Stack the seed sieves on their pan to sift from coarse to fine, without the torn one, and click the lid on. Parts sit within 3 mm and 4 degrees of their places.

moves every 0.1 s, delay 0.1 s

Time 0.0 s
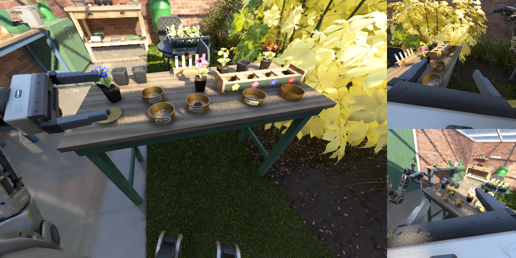C546 R563512296421508561555466576110e614575238 L449544318588511547543524413110e413598256 E509546

hold
R500498500 L500498500
R500492500e500492500 L500492500e500492500
R500483500e500483500 L500483500e500483500
R500476500e501477500 L500476500e499477501
R500473500e503473501 L500473500e497475504
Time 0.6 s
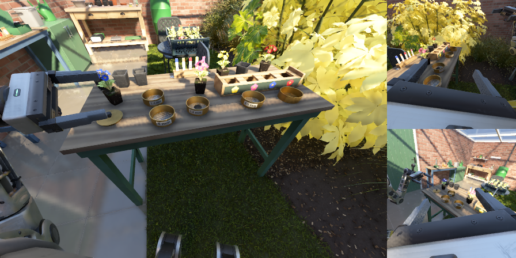C546 R563511296421508561555465576110e615576238 L449543318588511547543524413110e412599257 E509546

R500476500e502476501 L500476500e498477502
R500479500e501479500 L500479500e499479500
R500481500e499481500 L500481500e501481499
R500480500e499480500 L500480500e501480500
R500479500e500480500 L500479500e501479500
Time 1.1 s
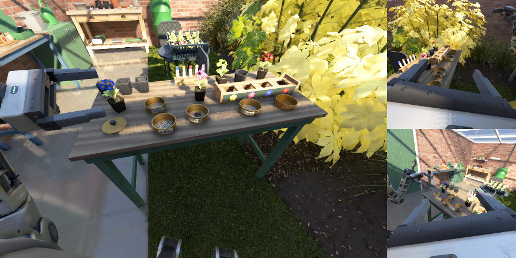C546 R564510296421508561555466576110e616574239 L449542318588511546543524413110e412599257 E509546

R500482500e498482499 L500482500e502480497
R500489500e496489498 L500489500e504485495
hold
L500500500
hold
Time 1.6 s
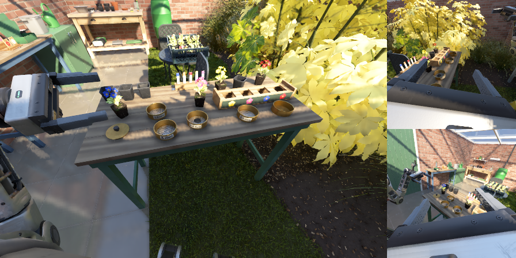C546 R563512296421508561555466576110e614575238 L449544318588511547543524413110e413598256 E509546

R500499500
hold
B501500503
B506500512
B513500527
B520501542
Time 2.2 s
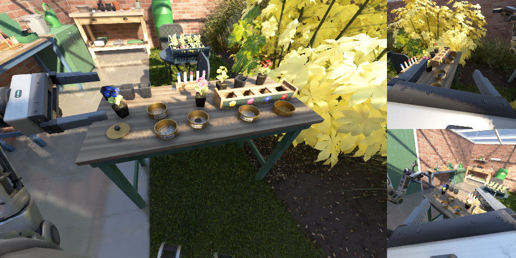C546 R563511296421508561555465576110e614575239 L449543318588511547543524413110e413598257 E509546

R499500502 L499501501 B526501554
B530502563
L499500500 B533502570
B534502573
R499500501 B534502573
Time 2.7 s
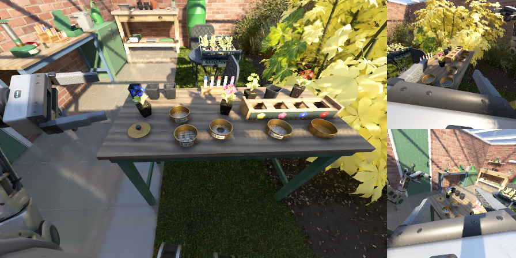C546 R563511296421508561555466576110e614575238 L449544318588511547543524413110e413598256 E509546

B532502568
B529502561
R500500499 B524502551
B517501538
B510500524
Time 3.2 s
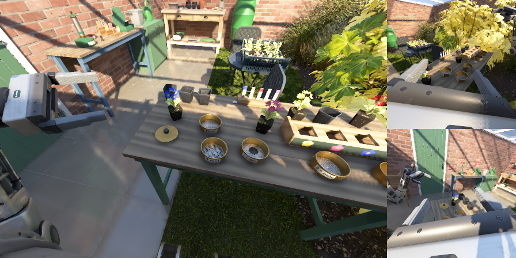C546 R563512296421508561555466576110e615575238 L449544318588511547543524413110e413598256 E509546

R501500498 L501499499
R502500498 L502499500
hold
hold
hold
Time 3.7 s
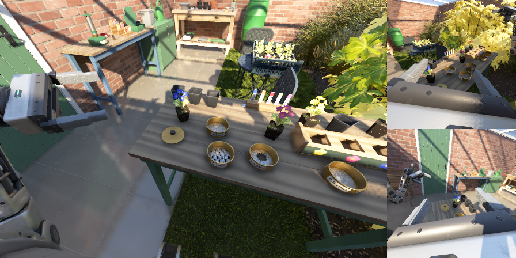C546 R564512296421508561555465576110e614575238 L449543318588511547543524413110e413598256 E509546

E497500
E479500
E449500
E416500
E393500
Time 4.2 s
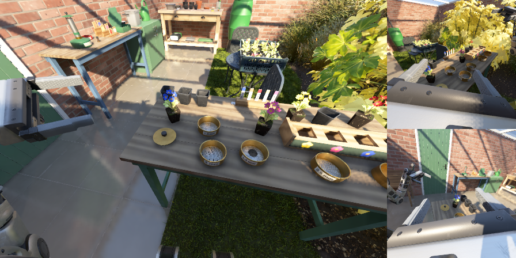C546 R556512303415508551546466582110e613575252 L439543312582511556553524419110e410598246 E502546

E389500
E405500
E438500
hold
hold
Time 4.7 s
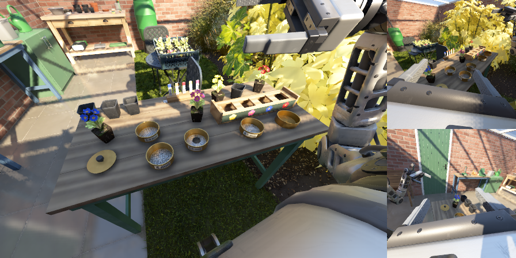C546 R516512321400508505502466594110e590575303 L409543274546511588585524453110e414598203 E474546

hold
hold
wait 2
R506511504495502496494
R512522509489505491489
R515527512487507489500
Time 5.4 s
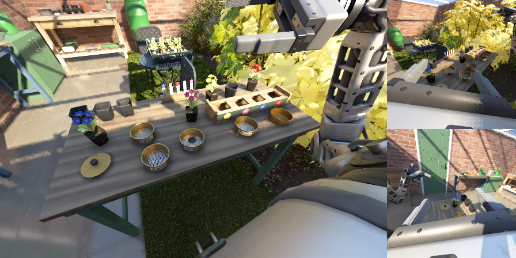C546 R514513322401510504500468595105e589575304 L408544272544511589586524455110e415598201 E473546

R516528512486507489494
R516529513486508489500
R516529513486509489495
R516529512487509489500
R517529512487510489494
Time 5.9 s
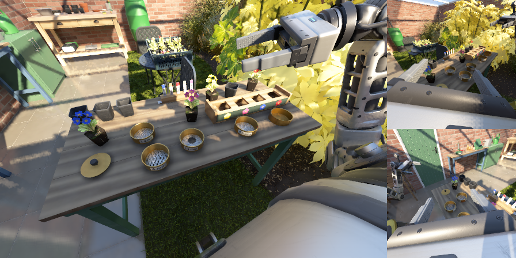C546 R523528329406531512510492599088e595575297 L408543272544511589586524455110e415598201 E473546

R517529513487511490500
R517528513487511490495
R517528512488512490500
R518528512489512490494
R518528512489513491500
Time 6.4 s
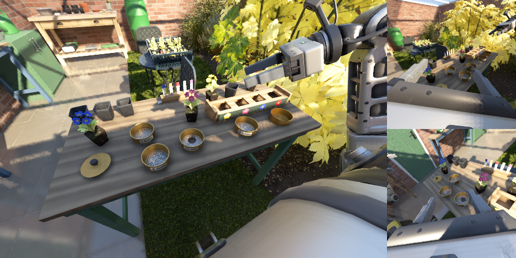C546 R532544335417552520530512595077e600575291 L408543272544511589586524455110e415598201 E473546

R518528513489514491495
R518528513489514491500
R518527512490514491494
R518527512491514491500
R519527513491515491495
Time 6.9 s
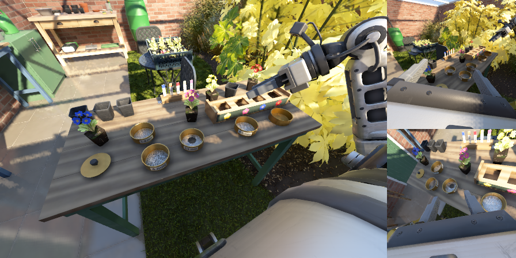C546 R542559342433569527555523580060e603575286 L408543272544511589586524455110e415598201 E473546

R519527513492516492500
R519526512493516492494
R519526512493516492500
R519526512493516492495
R519526512494517492500
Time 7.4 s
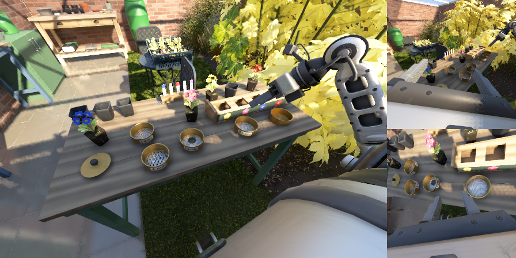C546 R552573349453582532579523557049e605573283 L408543272544511589586524455110e415598201 E473546

R519525512495517492500
R519525512496517493500
R518525512496517493500
R517525512497517493500
R517525511498517493500
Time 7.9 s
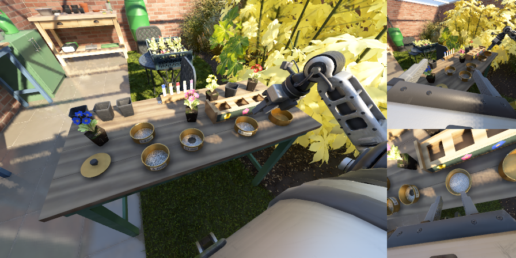C546 R562587355475591535595515528044e607572281 L408543272544511589586524455110e415598201 E473546

R515527510498517493500
R513527510499517493500
R511526509500516493500
R508524508500514494500
R505520505500509497500
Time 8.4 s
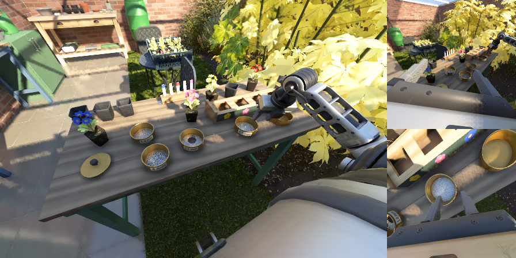C546 R569601361498593536600503497044e607571282 L408543272544511589586524455110e415598201 E473546

R502514503
R501507501
hold
R500500500
hold
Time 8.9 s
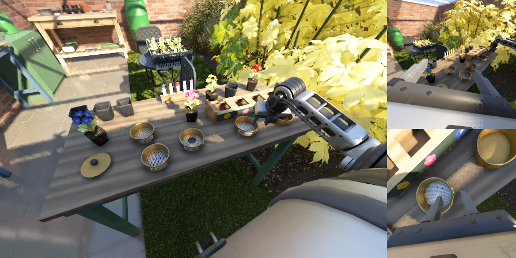C546 R571607362504593536599500489044e606572283 L408543272544511589586524455110e415598201 E473546

R500502501
R500510504
R501519507
R502521508
R501517507
R500509504
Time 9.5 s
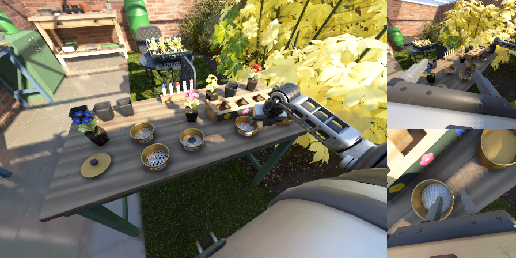C546 R571614365504593536599500489044e605574283 L408543272544511589586524455110e415598201 E473546

hold
hold
R500500500500500500460
R500500500500500500460
R500500500500500500468
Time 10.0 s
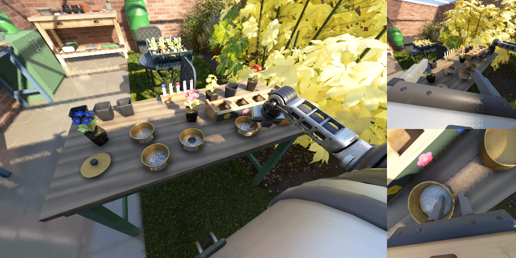C546 R571616366504593536599500489017e604574283 L408543272544511589586524455110e415598201 E473546

hold
hold
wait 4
R502487500500501500500
R507474502500503500500
R520470506500506500500
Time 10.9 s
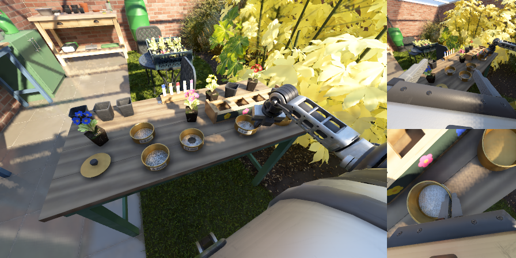C546 R572613366504593536599500488004e604574284 L408543272544511589586524455110e415598201 E473546

R534474509500509500500
R545483512500510500500e503494501
R549492514500510500500
R550498515500511500500
R550499515500511500500
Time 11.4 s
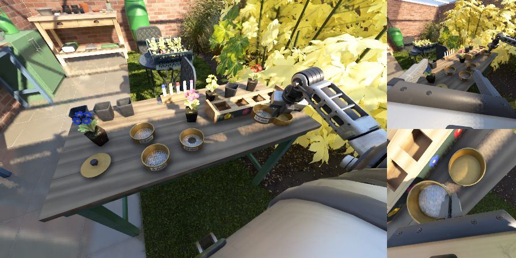C546 R593604372510593534596500472004e607570285 L408544272544511589586524455110e415598201 E473546

R546500513501509500500
R541501511501508500500
R534502510500506499500
R526502508500504499500
R518501505
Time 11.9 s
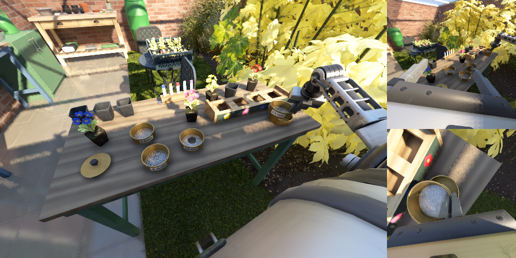C546 R614604378515594532591500458004e608565289 L408544272544511589586524455110e415598201 E473546

R511500503501501500500
R505500502
hold
hold
R500499500
R500500500
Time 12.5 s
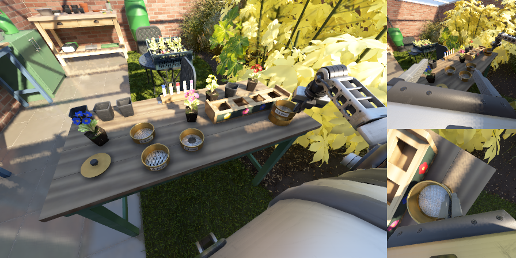C546 R619605379516593533590500456004e608564290 L408544272544511589586524455110e415598201 E473546

R500503500
R500506500
R500509499
R500509499
R500508500
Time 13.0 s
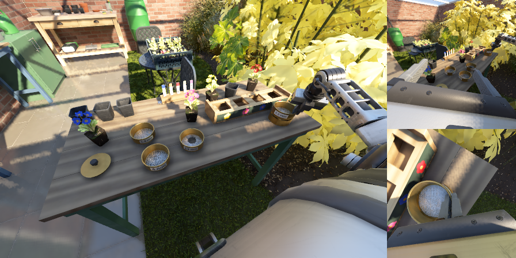C546 R619608379516593533590500457004e607565290 L408544272544511589586524455110e415598201 E473546

R500506500
R500504500
hold
R500501500
hold
R500501500500500500518
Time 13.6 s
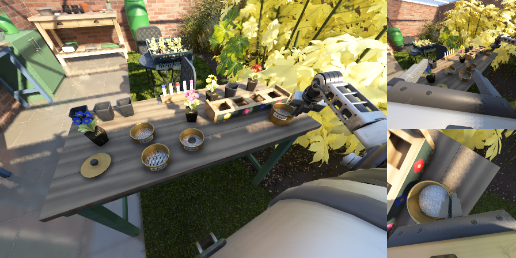C546 R619610379516593533590500457004e607565289 L408544272544511589586524455110e415598201 E473546

hold
hold
hold
R500497499500500500514
R497486495
R492473491500499500508
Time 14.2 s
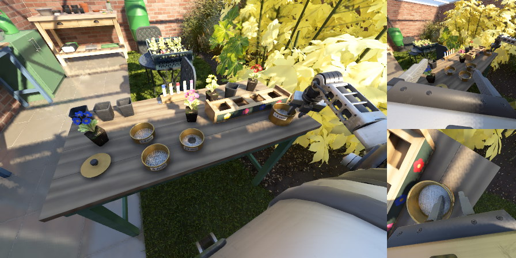C546 R619610379516593533590500457036e607565289 L408544272544511589586524455110e415598201 E473546

R478470488500496500500e503501493
R462475487500492500500
R451487489499489500500
R445496491499487500500
R441500493500487501500
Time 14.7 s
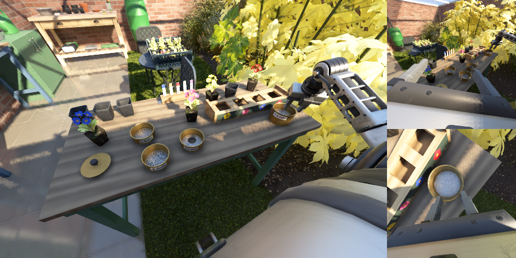C546 R604597373513593534594500466044e609566286 L408544272544511589586524455110e415598201 E473546

R441500493500487501500
R441501493500487501500
R441501493500487500500
R441500493500486500500e492499517
R442500493500486501500e488502519
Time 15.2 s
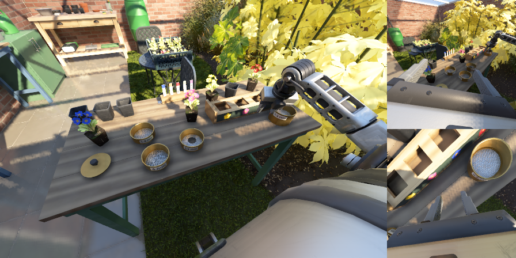C546 R573597369504593536599500489044e607565290 L408543272544511589586524455110e415598201 E473546

R442500493500487501500e484505521
R441500493500487501500e479509523
R441501494500487501500e473514523
R442501494500487501500e468517522
R442501494500487500500
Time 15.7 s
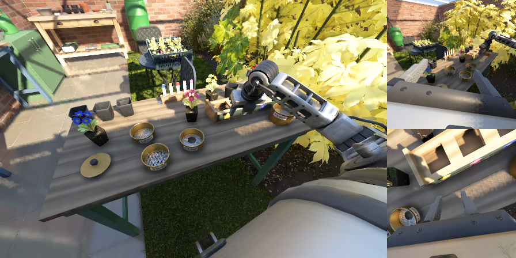C546 R542597365495593536599500514044e597569301 L408543272544511589586524455110e415598201 E473546

R441501494500487500500
R441501495500487501500
R442502495500487501500e462506519
R442503496500487500500e463500520
R442503497500487500500
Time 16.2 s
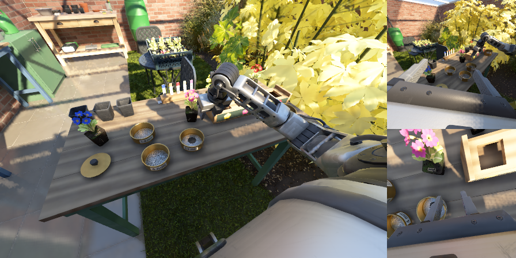C546 R511598362486593534593500537044e577576313 L408543272544511589586524455110e415598201 E473546

R442503498500487501500
R442503498500487501500
R442503498500487501500
R442504499501487500500
R446506500501488500500
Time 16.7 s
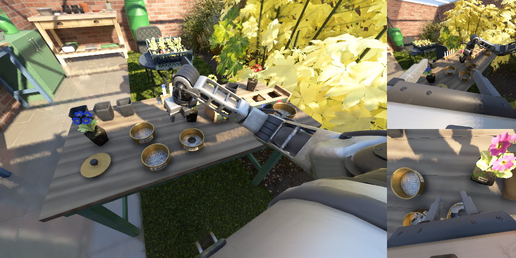C546 R479600361479593529581500558044e553575320 L408543272544511589586524455110e415598201 E473546

R451507501500489501500
R461510502500491501500
R471513503500493501500
R482513503500495501500
R490510503
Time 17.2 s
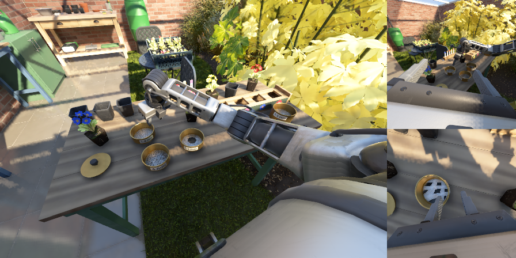C546 R456605362474593525569500572044e535572321 L408543272544511589586524455110e415598201 E473546

R496506502
hold
hold
hold
R498511502
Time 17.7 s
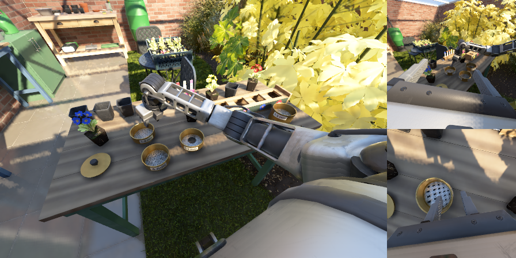C546 R453607362472593525567500574044e533572321 L408543272544511589586524455110e415598201 E473546

R495520505
R494522506
R495515505
R498508502
R499503501
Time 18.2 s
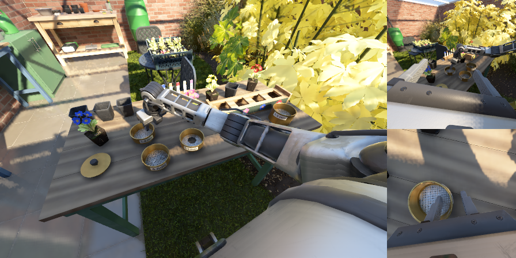C546 R451616365473593524568501574044e530573319 L408543272544511589586524455110e415598201 E473546

hold
R500500500500500500460
R500499500500500500460
R500499500500500500477
hold
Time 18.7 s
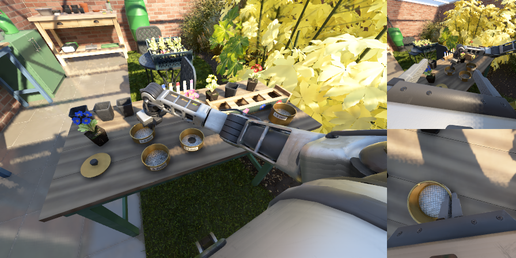C546 R451616365472593524568501574004e530574319 L408543272544511589586524455110e415598201 E473546

R500500500
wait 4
R503486500500502500500e500499501
R507473499500504500500
R520466498500507500500
R535469496500510500500
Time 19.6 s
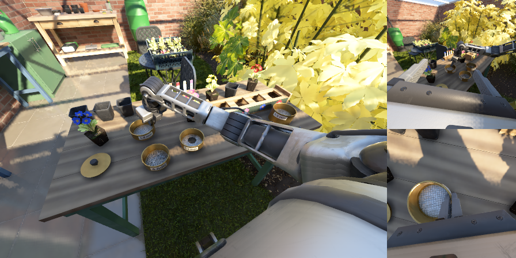C546 R453609364474593526570500571004e531573320 L408543272544511589586524455110e415598201 E473546

R547476494500511500500
R552483493499511500500
R554487493499512500500e546499501
R554488493499512500500e547496500
R555488493499512499500
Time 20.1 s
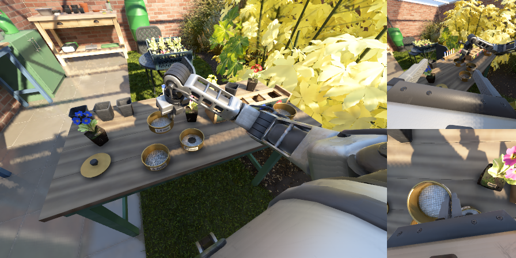C546 R478598361479593531584500555004e550574322 L408543272544511589586524455110e415598201 E473546

R555489494499512499500
R556490496500512500500
R556492498500512500500
R556493500500512500500
R556494501499512500500
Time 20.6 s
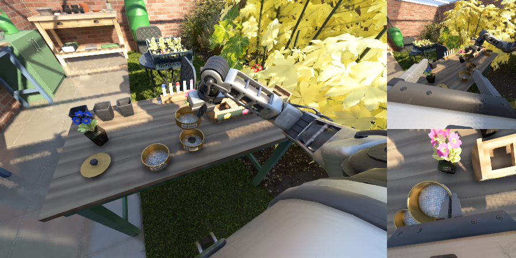C546 R508592359487593535593500536004e575571317 L408543272544511589586524455110e415598201 E473546

R556496502499512500500
R556497503500512500500
R556498505500512500500
R555498506500512500500e537470475
R548499506500511499500e529473478
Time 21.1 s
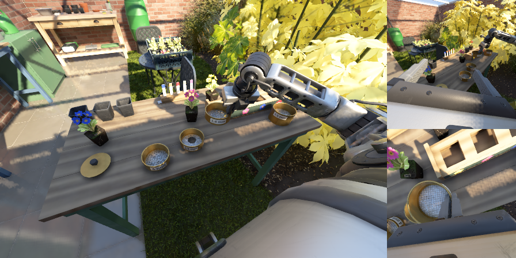C546 R538590361494593537599501514004e599559306 L408543272544511589586524455110e415598201 E473546

R542500505500509499500e523473481
R538500506500508500500e518483481
R540499507500509500500e511504480
R545500507500510500500e505521479
R550501508500511500500
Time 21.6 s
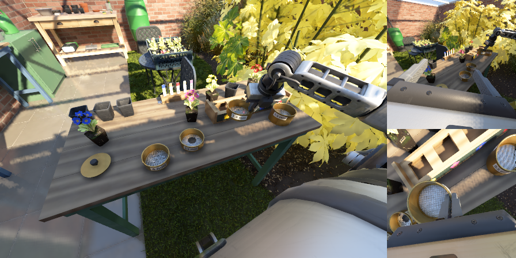C546 R560591364501593537600500497004e610551295 L408543272544511589586524455110e415598201 E473546

R554502509500511500500
R555502510500512499500
R555503512500512499500
R554504514500512499500
R554506515500512500500
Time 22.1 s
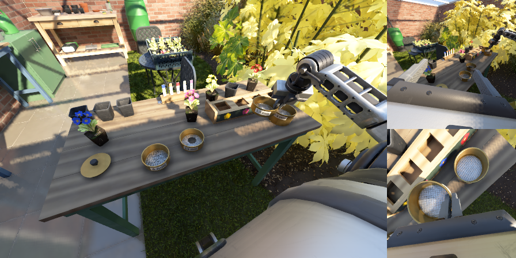C546 R589592370508593535597500476004e611560287 L408544272544511589586524455110e415598201 E473546

R550506515501512500500
R545506515501511500500
R538505513500508499500
R531504510500506499500
R523503507501504500500
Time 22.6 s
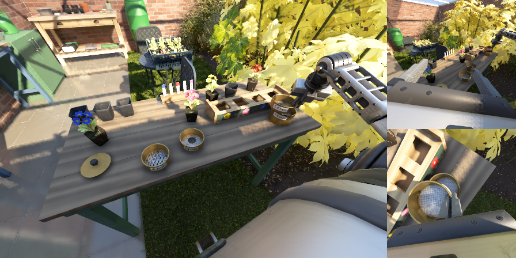C546 R613595377515593533591500459004e611558288 L408544272544511589586524455110e415598201 E473546

R516502505
R508501503
hold
hold
R500503500
R500507500
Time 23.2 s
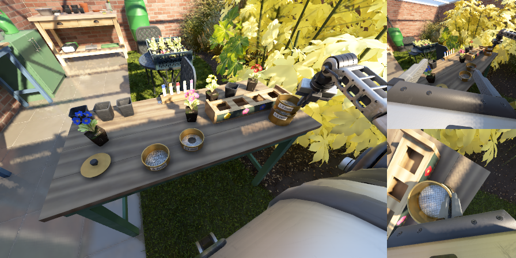C546 R619596379516593533590500457004e611557289 L408544272544511589586524455110e415598201 E473546

R500509501
R500509500
R500508500
R499507500
hold
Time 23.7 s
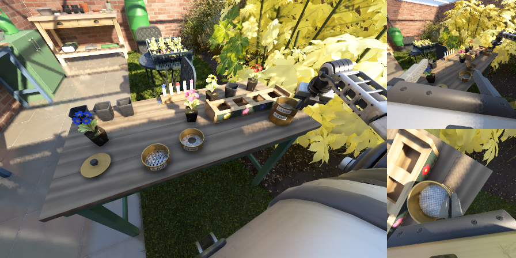C546 R619601379516593533590500456004e611558289 L408543272544511589586524455110e415598201 E473546

R500501500
hold
hold
R500501500500500500518
hold
hold
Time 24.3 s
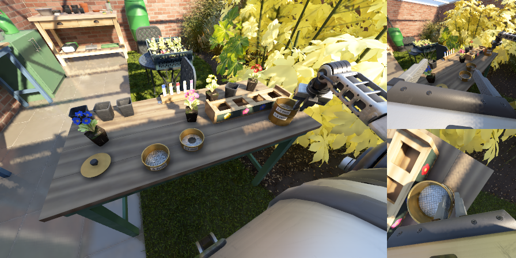C546 R619602379516593533590500456022e611558289 L408544272544511589586524455110e415598201 E473546

hold
R499493497500500500514
R497479492
R487471487500498500508
R473472482500494500500
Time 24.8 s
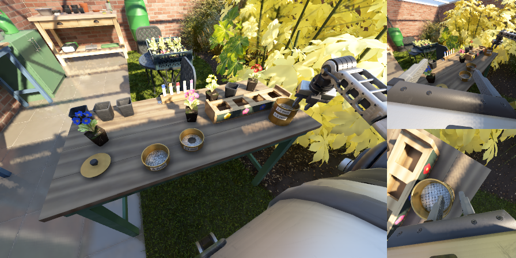C546 R618596377516593534590500457044e611558288 L408543272544511589586524455110e415598201 E473546

R461481479499490500500
R452492479499488500500
R447500480500487500500
R446503480500487500500
R446503480499487501500
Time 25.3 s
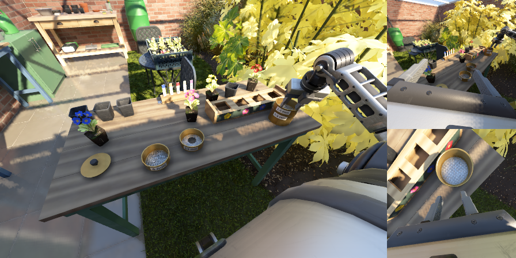C546 R595590366510593536597500475044e612562283 L408544272544511589586524455110e415598201 E473546

R446503480499486501500
R445503480500486501500
R445504480500487500500
R446504480499487500500
R446505481499487501500
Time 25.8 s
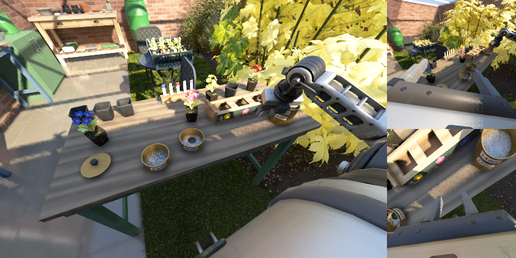C546 R566591356501593537600499499044e611563283 L408543272544511589586524455110e415598201 E473546

R448506482500487501500
R453506484500488501500
R458506485499490501500
R459507485499490501500e486501523
R458508486500490500500e477524521
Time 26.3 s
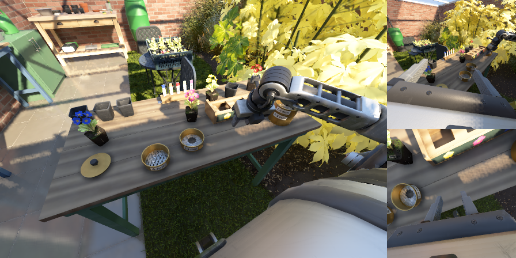C546 R541594346493593536598500520044e610554294 L408544272544511589586524455110e415598201 E473546

R455508485500489501500e469536519
R450507482500488501500
R448507480500487500500
R447506480500487500500e456527521
R447506479500487500500e459514523
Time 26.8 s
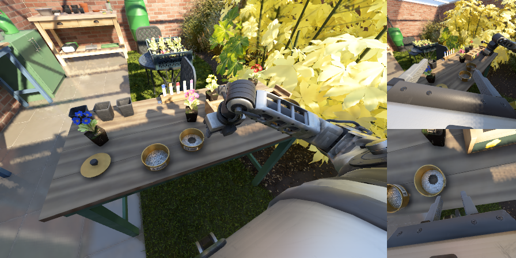C546 R515598337485593533591500541044e592571305 L408543272544511589586524455110e415598201 E473546

R448505478500487500500e459506523
R448504477499487500500e459499524
R448503476499487501500e457497522
R449503476500487501500e456495520
R449503476500487500500e453497515
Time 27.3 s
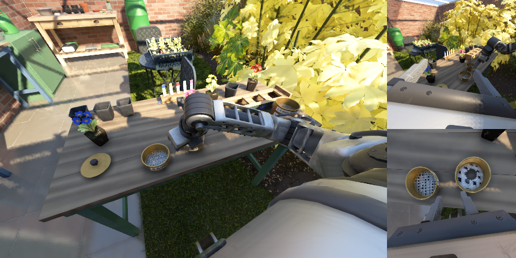C546 R487600325478593529579500561044e569574317 L408544272544511589586524455110e415598201 E473546

R450503477499487500500e454494512
R454504478499488501500e458495507
R461507483500490501500
R468510488500492500500
R477512493500494500500
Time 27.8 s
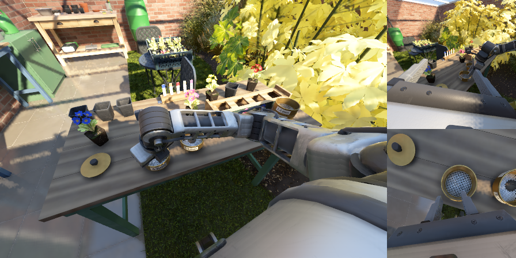C546 R463603314473593523564500576044e546572323 L408543272544511589586524455110e415598201 E473546

R486512498
R494509500500499501500
R498504500
hold
hold
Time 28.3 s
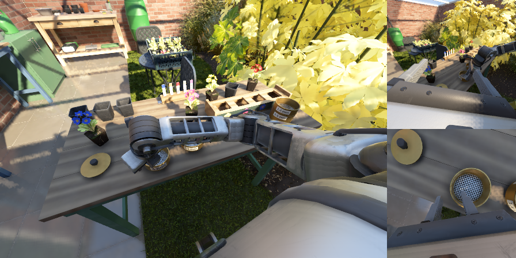C546 R458608313471593522561500579044e541574321 L408543272544511589586524455110e415598201 E473546

R497510503
R494520505
R493521505
R495515503
R497508502
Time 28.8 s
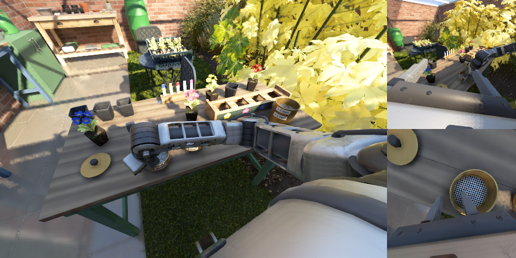C546 R456615315471593522561500579044e541576320 L408543272544511589586524455110e415598201 E473546

R499503501
hold
R501500500500500500460
R501500500500500500460
R500500500500500500460
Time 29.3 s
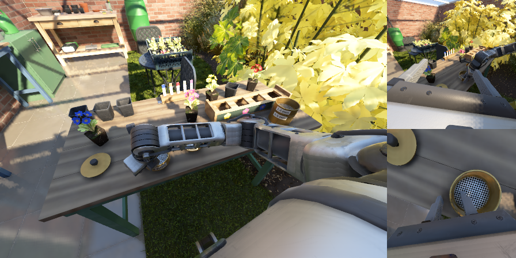C546 R455616315471593522561500579026e540576319 L408543272544511589586524455110e415598201 E473546

R500500500500500500489
hold
hold
R501486501500501500500
R504472503500504500500
R514462508500508500500
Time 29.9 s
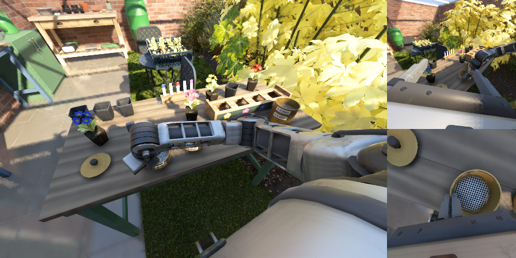C546 R456612315471593522562500578004e540576320 L408543272544511589586524455110e415598201 E473546

R526461514500511500500
R537470520500513500500
R545482525500514499500
R549490527500514499500
R550494527500513499500
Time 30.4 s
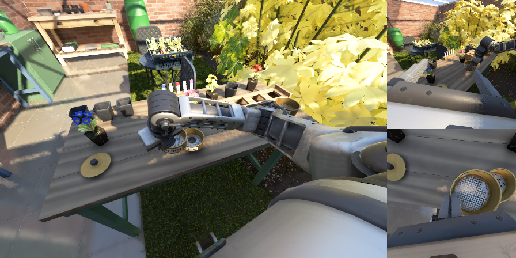C546 R473597325477593528578500563004e550570324 L408543272544511589586524455110e415598201 E473546

R550495526500513500500
R550494527500514500500
R550494527500514499500
R550495527500513499500
R550495527501513500500
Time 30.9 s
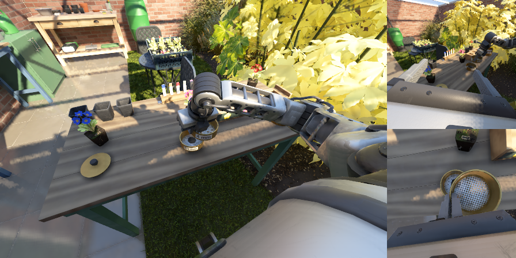C546 R500594339485593532591501541004e575564321 L408543272544511589586524455110e415598201 E473546

R550494526501514500500
R550494526500514499500
R550494527500514499500
R550494527500513499500
R550494526501513499500
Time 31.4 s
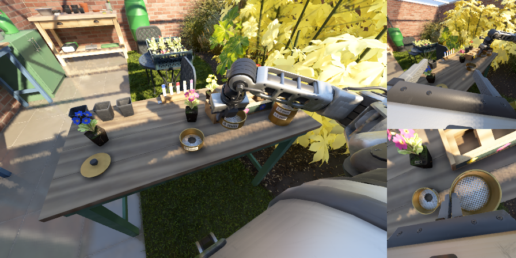C546 R527591354494593535599500517004e596552312 L408543272544511589586524455110e415598201 E473546

R550494526501513499500
R550494526500514500500
R550494526500514500500
R550495525500513500500
R550495525500513499500
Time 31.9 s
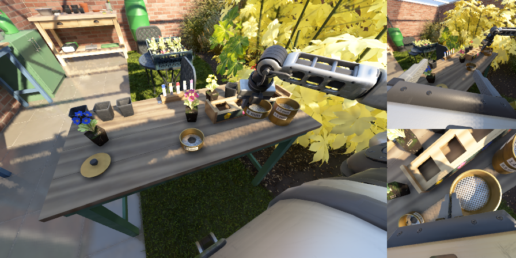C546 R554589368502593536600500492004e607539303 L408543272544511589586524455110e415598201 E473546

R550495526500514499500
R550497526501514499500
R550499525501513500500
R547500523500512500500
R542501522500511499500
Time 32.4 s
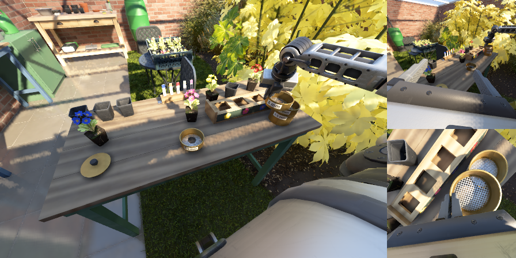C546 R581587381511593534595500468004e610535300 L408543272544511589586524455110e415598201 E473546

R534502518500509499500
R527502514500507499500
R519501510
R512500507
R506499503
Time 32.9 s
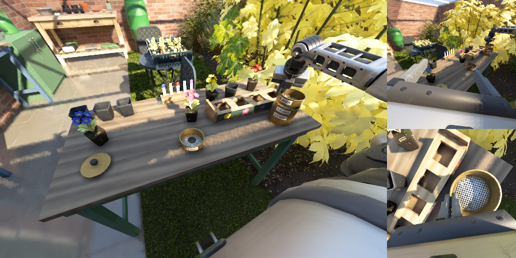C546 R596588389516593532590500457004e608538302 L408543272544511589586524455110e415598201 E473546

R502499501
hold
R500500500500501500500
hold
R500500499500500500500
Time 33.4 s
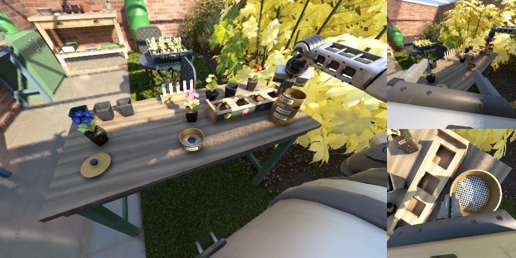C546 R597588390516593532590500456004e608539303 L408543272544511589586524455110e415598201 E473546

hold
hold
R500503500
R500506500
R500508500
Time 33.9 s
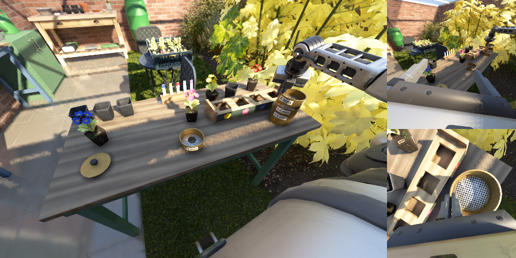C546 R597589390516593532590500457004e608539303 L408543272544511589586524455110e415598201 E473546

R500509500
R500508500
R500507500
hold
hold
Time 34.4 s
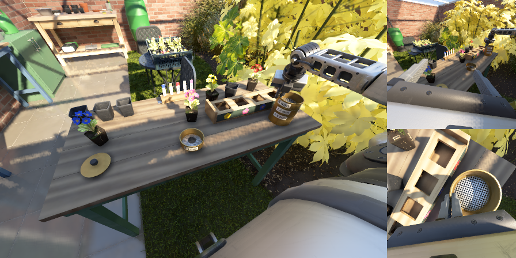C546 R597593390516593533590500456004e608539303 L408543272544511589586524455110e415598201 E473546

R500501500500500500518
hold
hold
hold
R499498499500500500514
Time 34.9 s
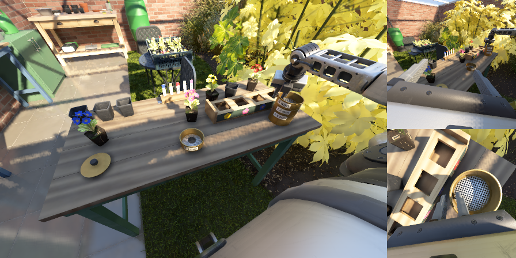C546 R597593390516593533590500456022e608540303 L408543272544511589586524455110e415598201 E473546

R497486495
R493473490500499500514
R480471484500495500500
R465479480500491500508
R454492479500489500500
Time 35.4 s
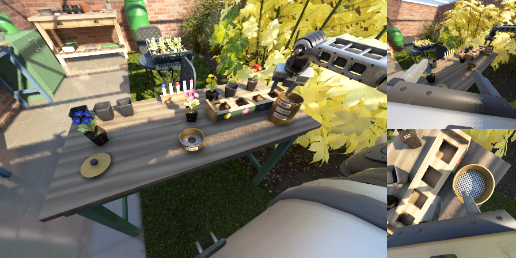C546 R591584385514593533592500461058e610535300 L408543272544511589586524455110e415598201 E473546

R448502480500487501500
R446507481500486501500
R446507481500486500500
R446507481500487500500
R446507481500487501500e490515513
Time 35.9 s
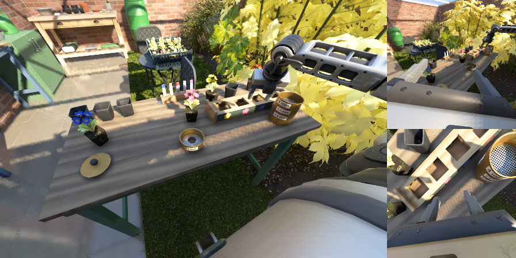C546 R563585374506593536599500484058e609536301 L408543272544511589586524455110e415598201 E473546

R446507480500487501500e486519515
R446506480500486500500e483522517
R447508480500486500500
R447507481500487500500
R446507481500487501500
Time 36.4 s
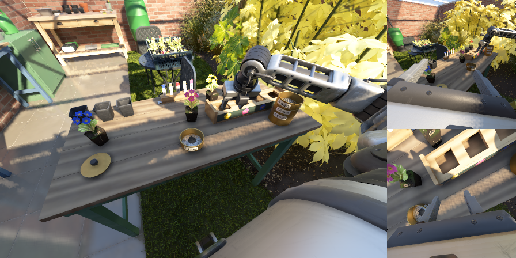C546 R534589363496593537600500509058e601547309 L408543272544511589586524455110e415598201 E473546

R446506481500487501500
R446507480500486500500
R446507480500486500500
R446507480500487501500
R447507480500487501500
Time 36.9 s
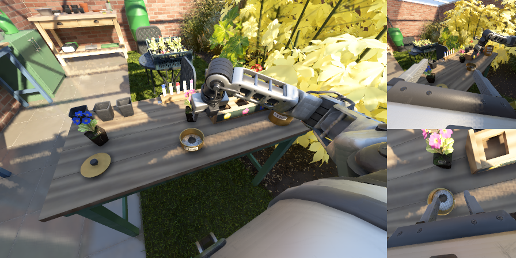C546 R505592353487593535594501533058e583559319 L408543272544511589586524455110e415598201 E473546

R447506479501487500500
R447506479501486500500
R446507480500486500500
R446507480500487501500
R447507479500487501500
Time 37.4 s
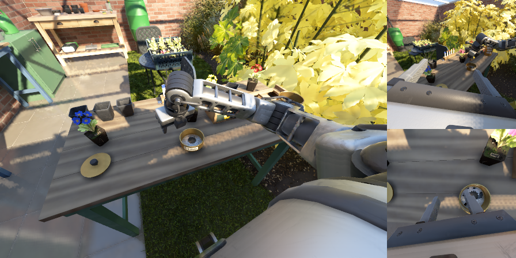C546 R476596342479593531583500555058e559566325 L408543272544511589586524455110e415598201 E473546

R447506479500486501500
R447506479500486500500
R447506480501487500500
R447507480501487501500
R447507479500487501500
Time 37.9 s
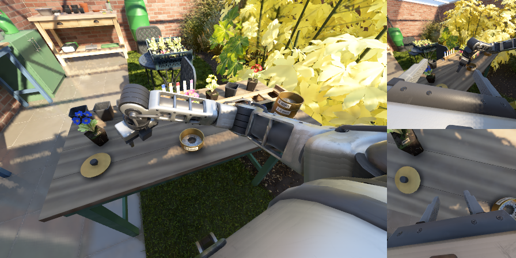C546 R448599331472592526567500574058e535568324 L408543272544511589586524455110e415598201 E473546

R447506479500487501500
R448506479500486501500
R451508481500487501500
R455510484500489500500
R463512489500491500500
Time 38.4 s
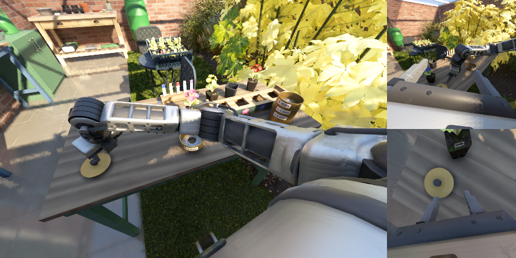C546 R421603320466592518547500588058e512565317 L408543272544511589586524455110e415598201 E473546

R472514493500492501500
R483513497
R491511500500498501500
R496506501
hold
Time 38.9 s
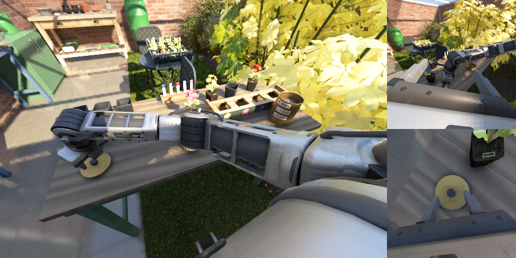C546 R409610317464592515538500592058e502563310 L408543272544511589586524455110e415598201 E473546

R500500500
hold
R500502500
R497509502
R494517503
R493518503
R494514502
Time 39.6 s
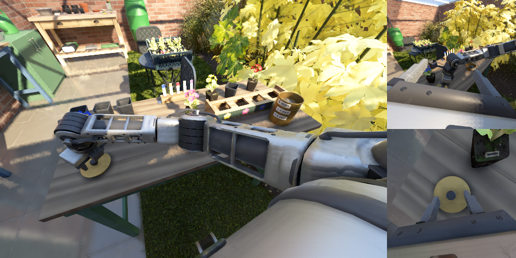C546 R408614318464592515539500592058e500564308 L408543272544511589586524455110e415598201 E473546

R497507501
hold
hold
R500500501500500500460
R500500501500500500460
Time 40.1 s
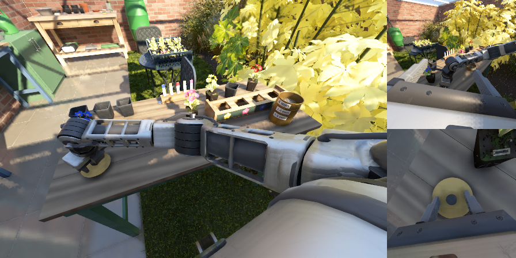C546 R407617318464592515538500592058e499564306 L408543272544511589586524455110e415598201 E473546

R500500500500500500460
R500500500500500500477
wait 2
R502486501500502500500
R507473503500504500500
R522468508500507500500
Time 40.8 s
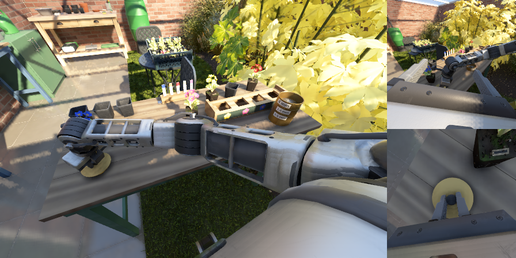C546 R407616319464592515539500592023e499564307 L408543272544511589586524455110e415598201 E473546

R537473512500510500500
R547481517500512500500e538509523
R552488518500513499500
R554493518500513499500
R554493518500513500500
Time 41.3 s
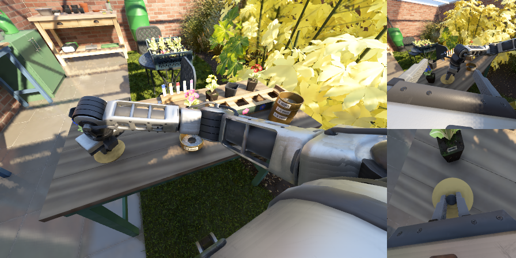C546 R426603325467592522555500583023e515566318 L408543272544511589586524455110e415598201 E473546

R554493518499513500500
R554493518499512499500
R554493518500512499500
R554493519500513499500
R555492519500513500500
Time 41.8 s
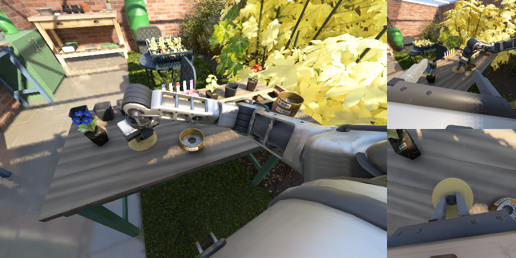C546 R454599335473592529573500569023e539568325 L408544272544511589586524455110e415598201 E473546

R555493518499513500500
R554493517499512499500
R553492518500512499500
R554492518500513500500
R554492518500513500500
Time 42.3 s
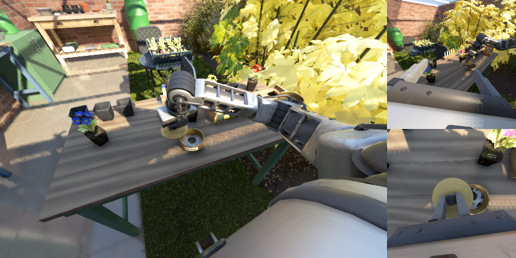C546 R483595345480592534587500550023e563565325 L408544272544511589586524455110e415598201 E473546

R554492518500512499500
R553492517500512499500
R553492517500513500500
R554492518500513500500
R554492518500512500500
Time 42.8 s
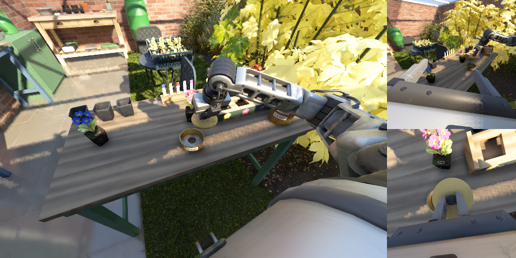C546 R512590354489592538596500528023e587557318 L408544272544511589586524455110e415598201 E473546

R553492518500512500500
R553492517500512499500
R554492517500513499500
R554492517500513500500
R553491517500512500500
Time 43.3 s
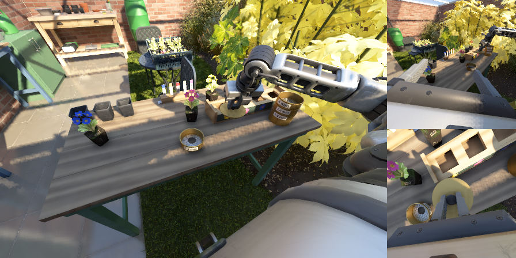C546 R541586364498592539600500506023e604543306 L408544272544511589586524455110e415598201 E473546

R553491517500512500500
R554492517500512500500
R554493517501513499500
R554494517501513499500
R554496517500512500500
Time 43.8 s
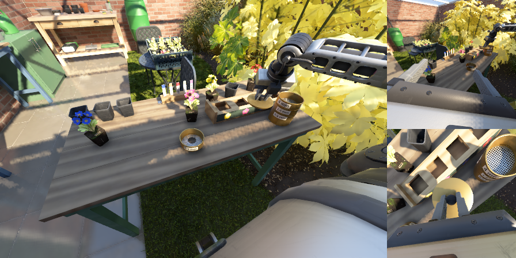C546 R570582373506592539599500483023e612529296 L408543272544511589586524455110e415598201 E473546

R554498517500512500500
R550499516500512500500
R546500514500510499500
R538501511500508499500
R530502509500506500500
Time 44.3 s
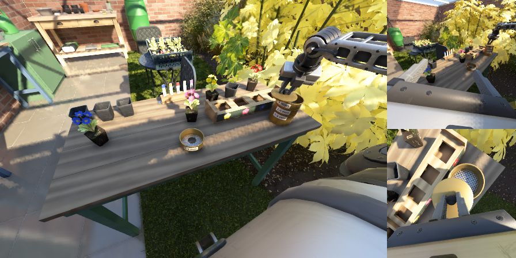C546 R597581382515592536593500462023e613526294 L408544272544511589586524455110e415598201 E473546

R521501507500504500500
R514500505
R507500502
hold
hold
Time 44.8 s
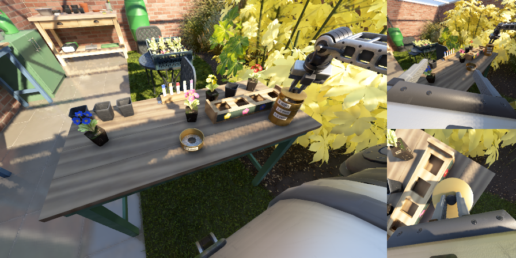C546 R608582385517592535590500457023e613528295 L408544272544511589586524455110e415598201 E473546

hold
R500503500
R500507500
R500509500
R500509500
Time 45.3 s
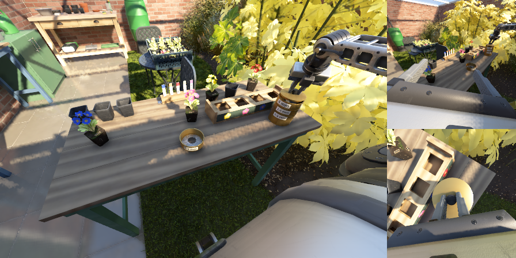C546 R608584385517592535590500456023e613528295 L408544272544511589586524455110e415598201 E473546

R500508500
R500506500
hold
hold
R500505500
R500508500
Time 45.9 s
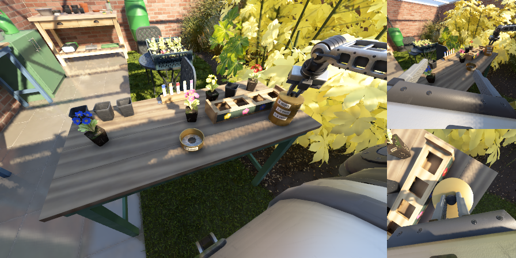C546 R608586385517592535590500456023e613528295 L408544272544511589586524455110e415598201 E473546

R500510500
R500513500
R500515500
R500517500
hold
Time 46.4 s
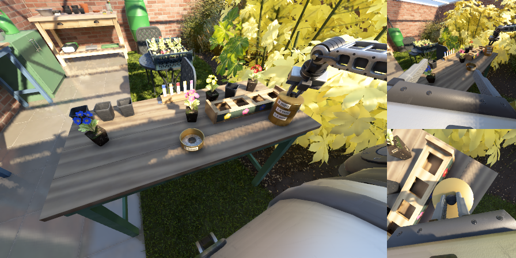C546 R608587386517591537590501456023e613528296 L408544272544511589586524455110e415598201 E473546

hold
hold
R499508500
R499503500498500501520
R499501500
hold
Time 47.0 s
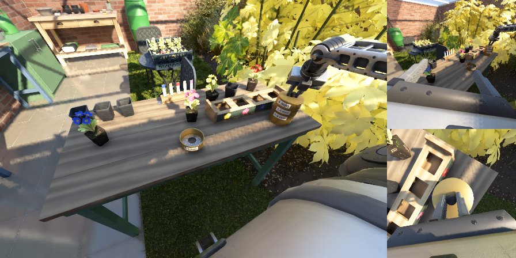C546 R608587385517592536590500456028e613528295 L408544272544511589586524455110e415598201 E473546

hold
R500499499500500500512
R498489496
R496477491500500500512
R493467484e505484487
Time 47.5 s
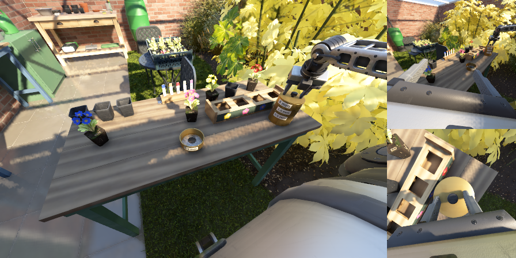C546 R607585384517592535590500456054e613527294 L408543272544511589586524455110e415598201 E473546

R490464479500500500512
R487470474
R485480470
R486488471
R488492475
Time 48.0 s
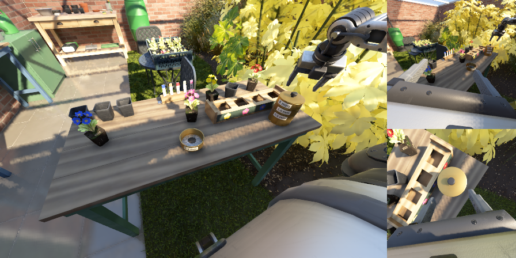C546 R602570372517592536590500456079e616516284 L408544272544511589586524455110e415598201 E473546

R491496481
R493498486
R496499493
hold
hold
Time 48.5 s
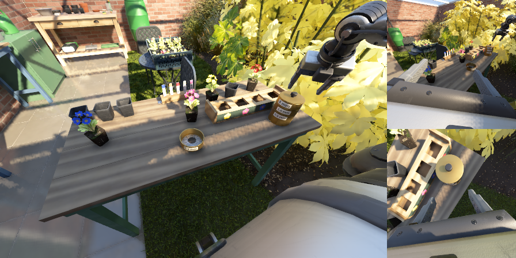C546 R597567363517592536590500456079e616510277 L408544272544511589586524455110e415598201 E473546

hold
hold
hold
hold
hold
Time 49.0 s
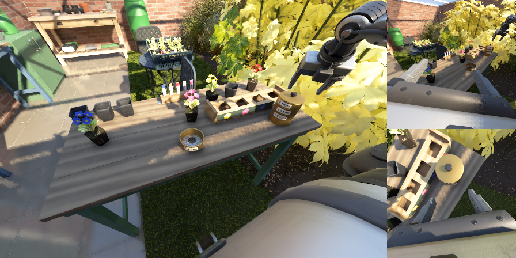C546 R597567363517592535590500456079e616510278 L408544272544511589586524455110e415598201 E473546

hold
hold
hold
hold
hold
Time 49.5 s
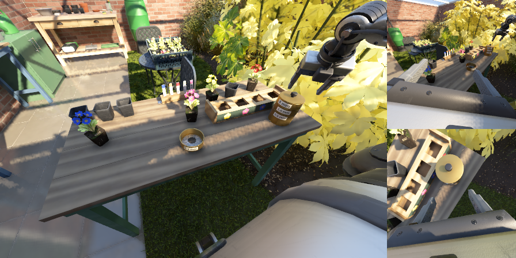C546 R597567363517592535590500456079e616510278 L408544272544511589586524455110e415598201 E473546

done
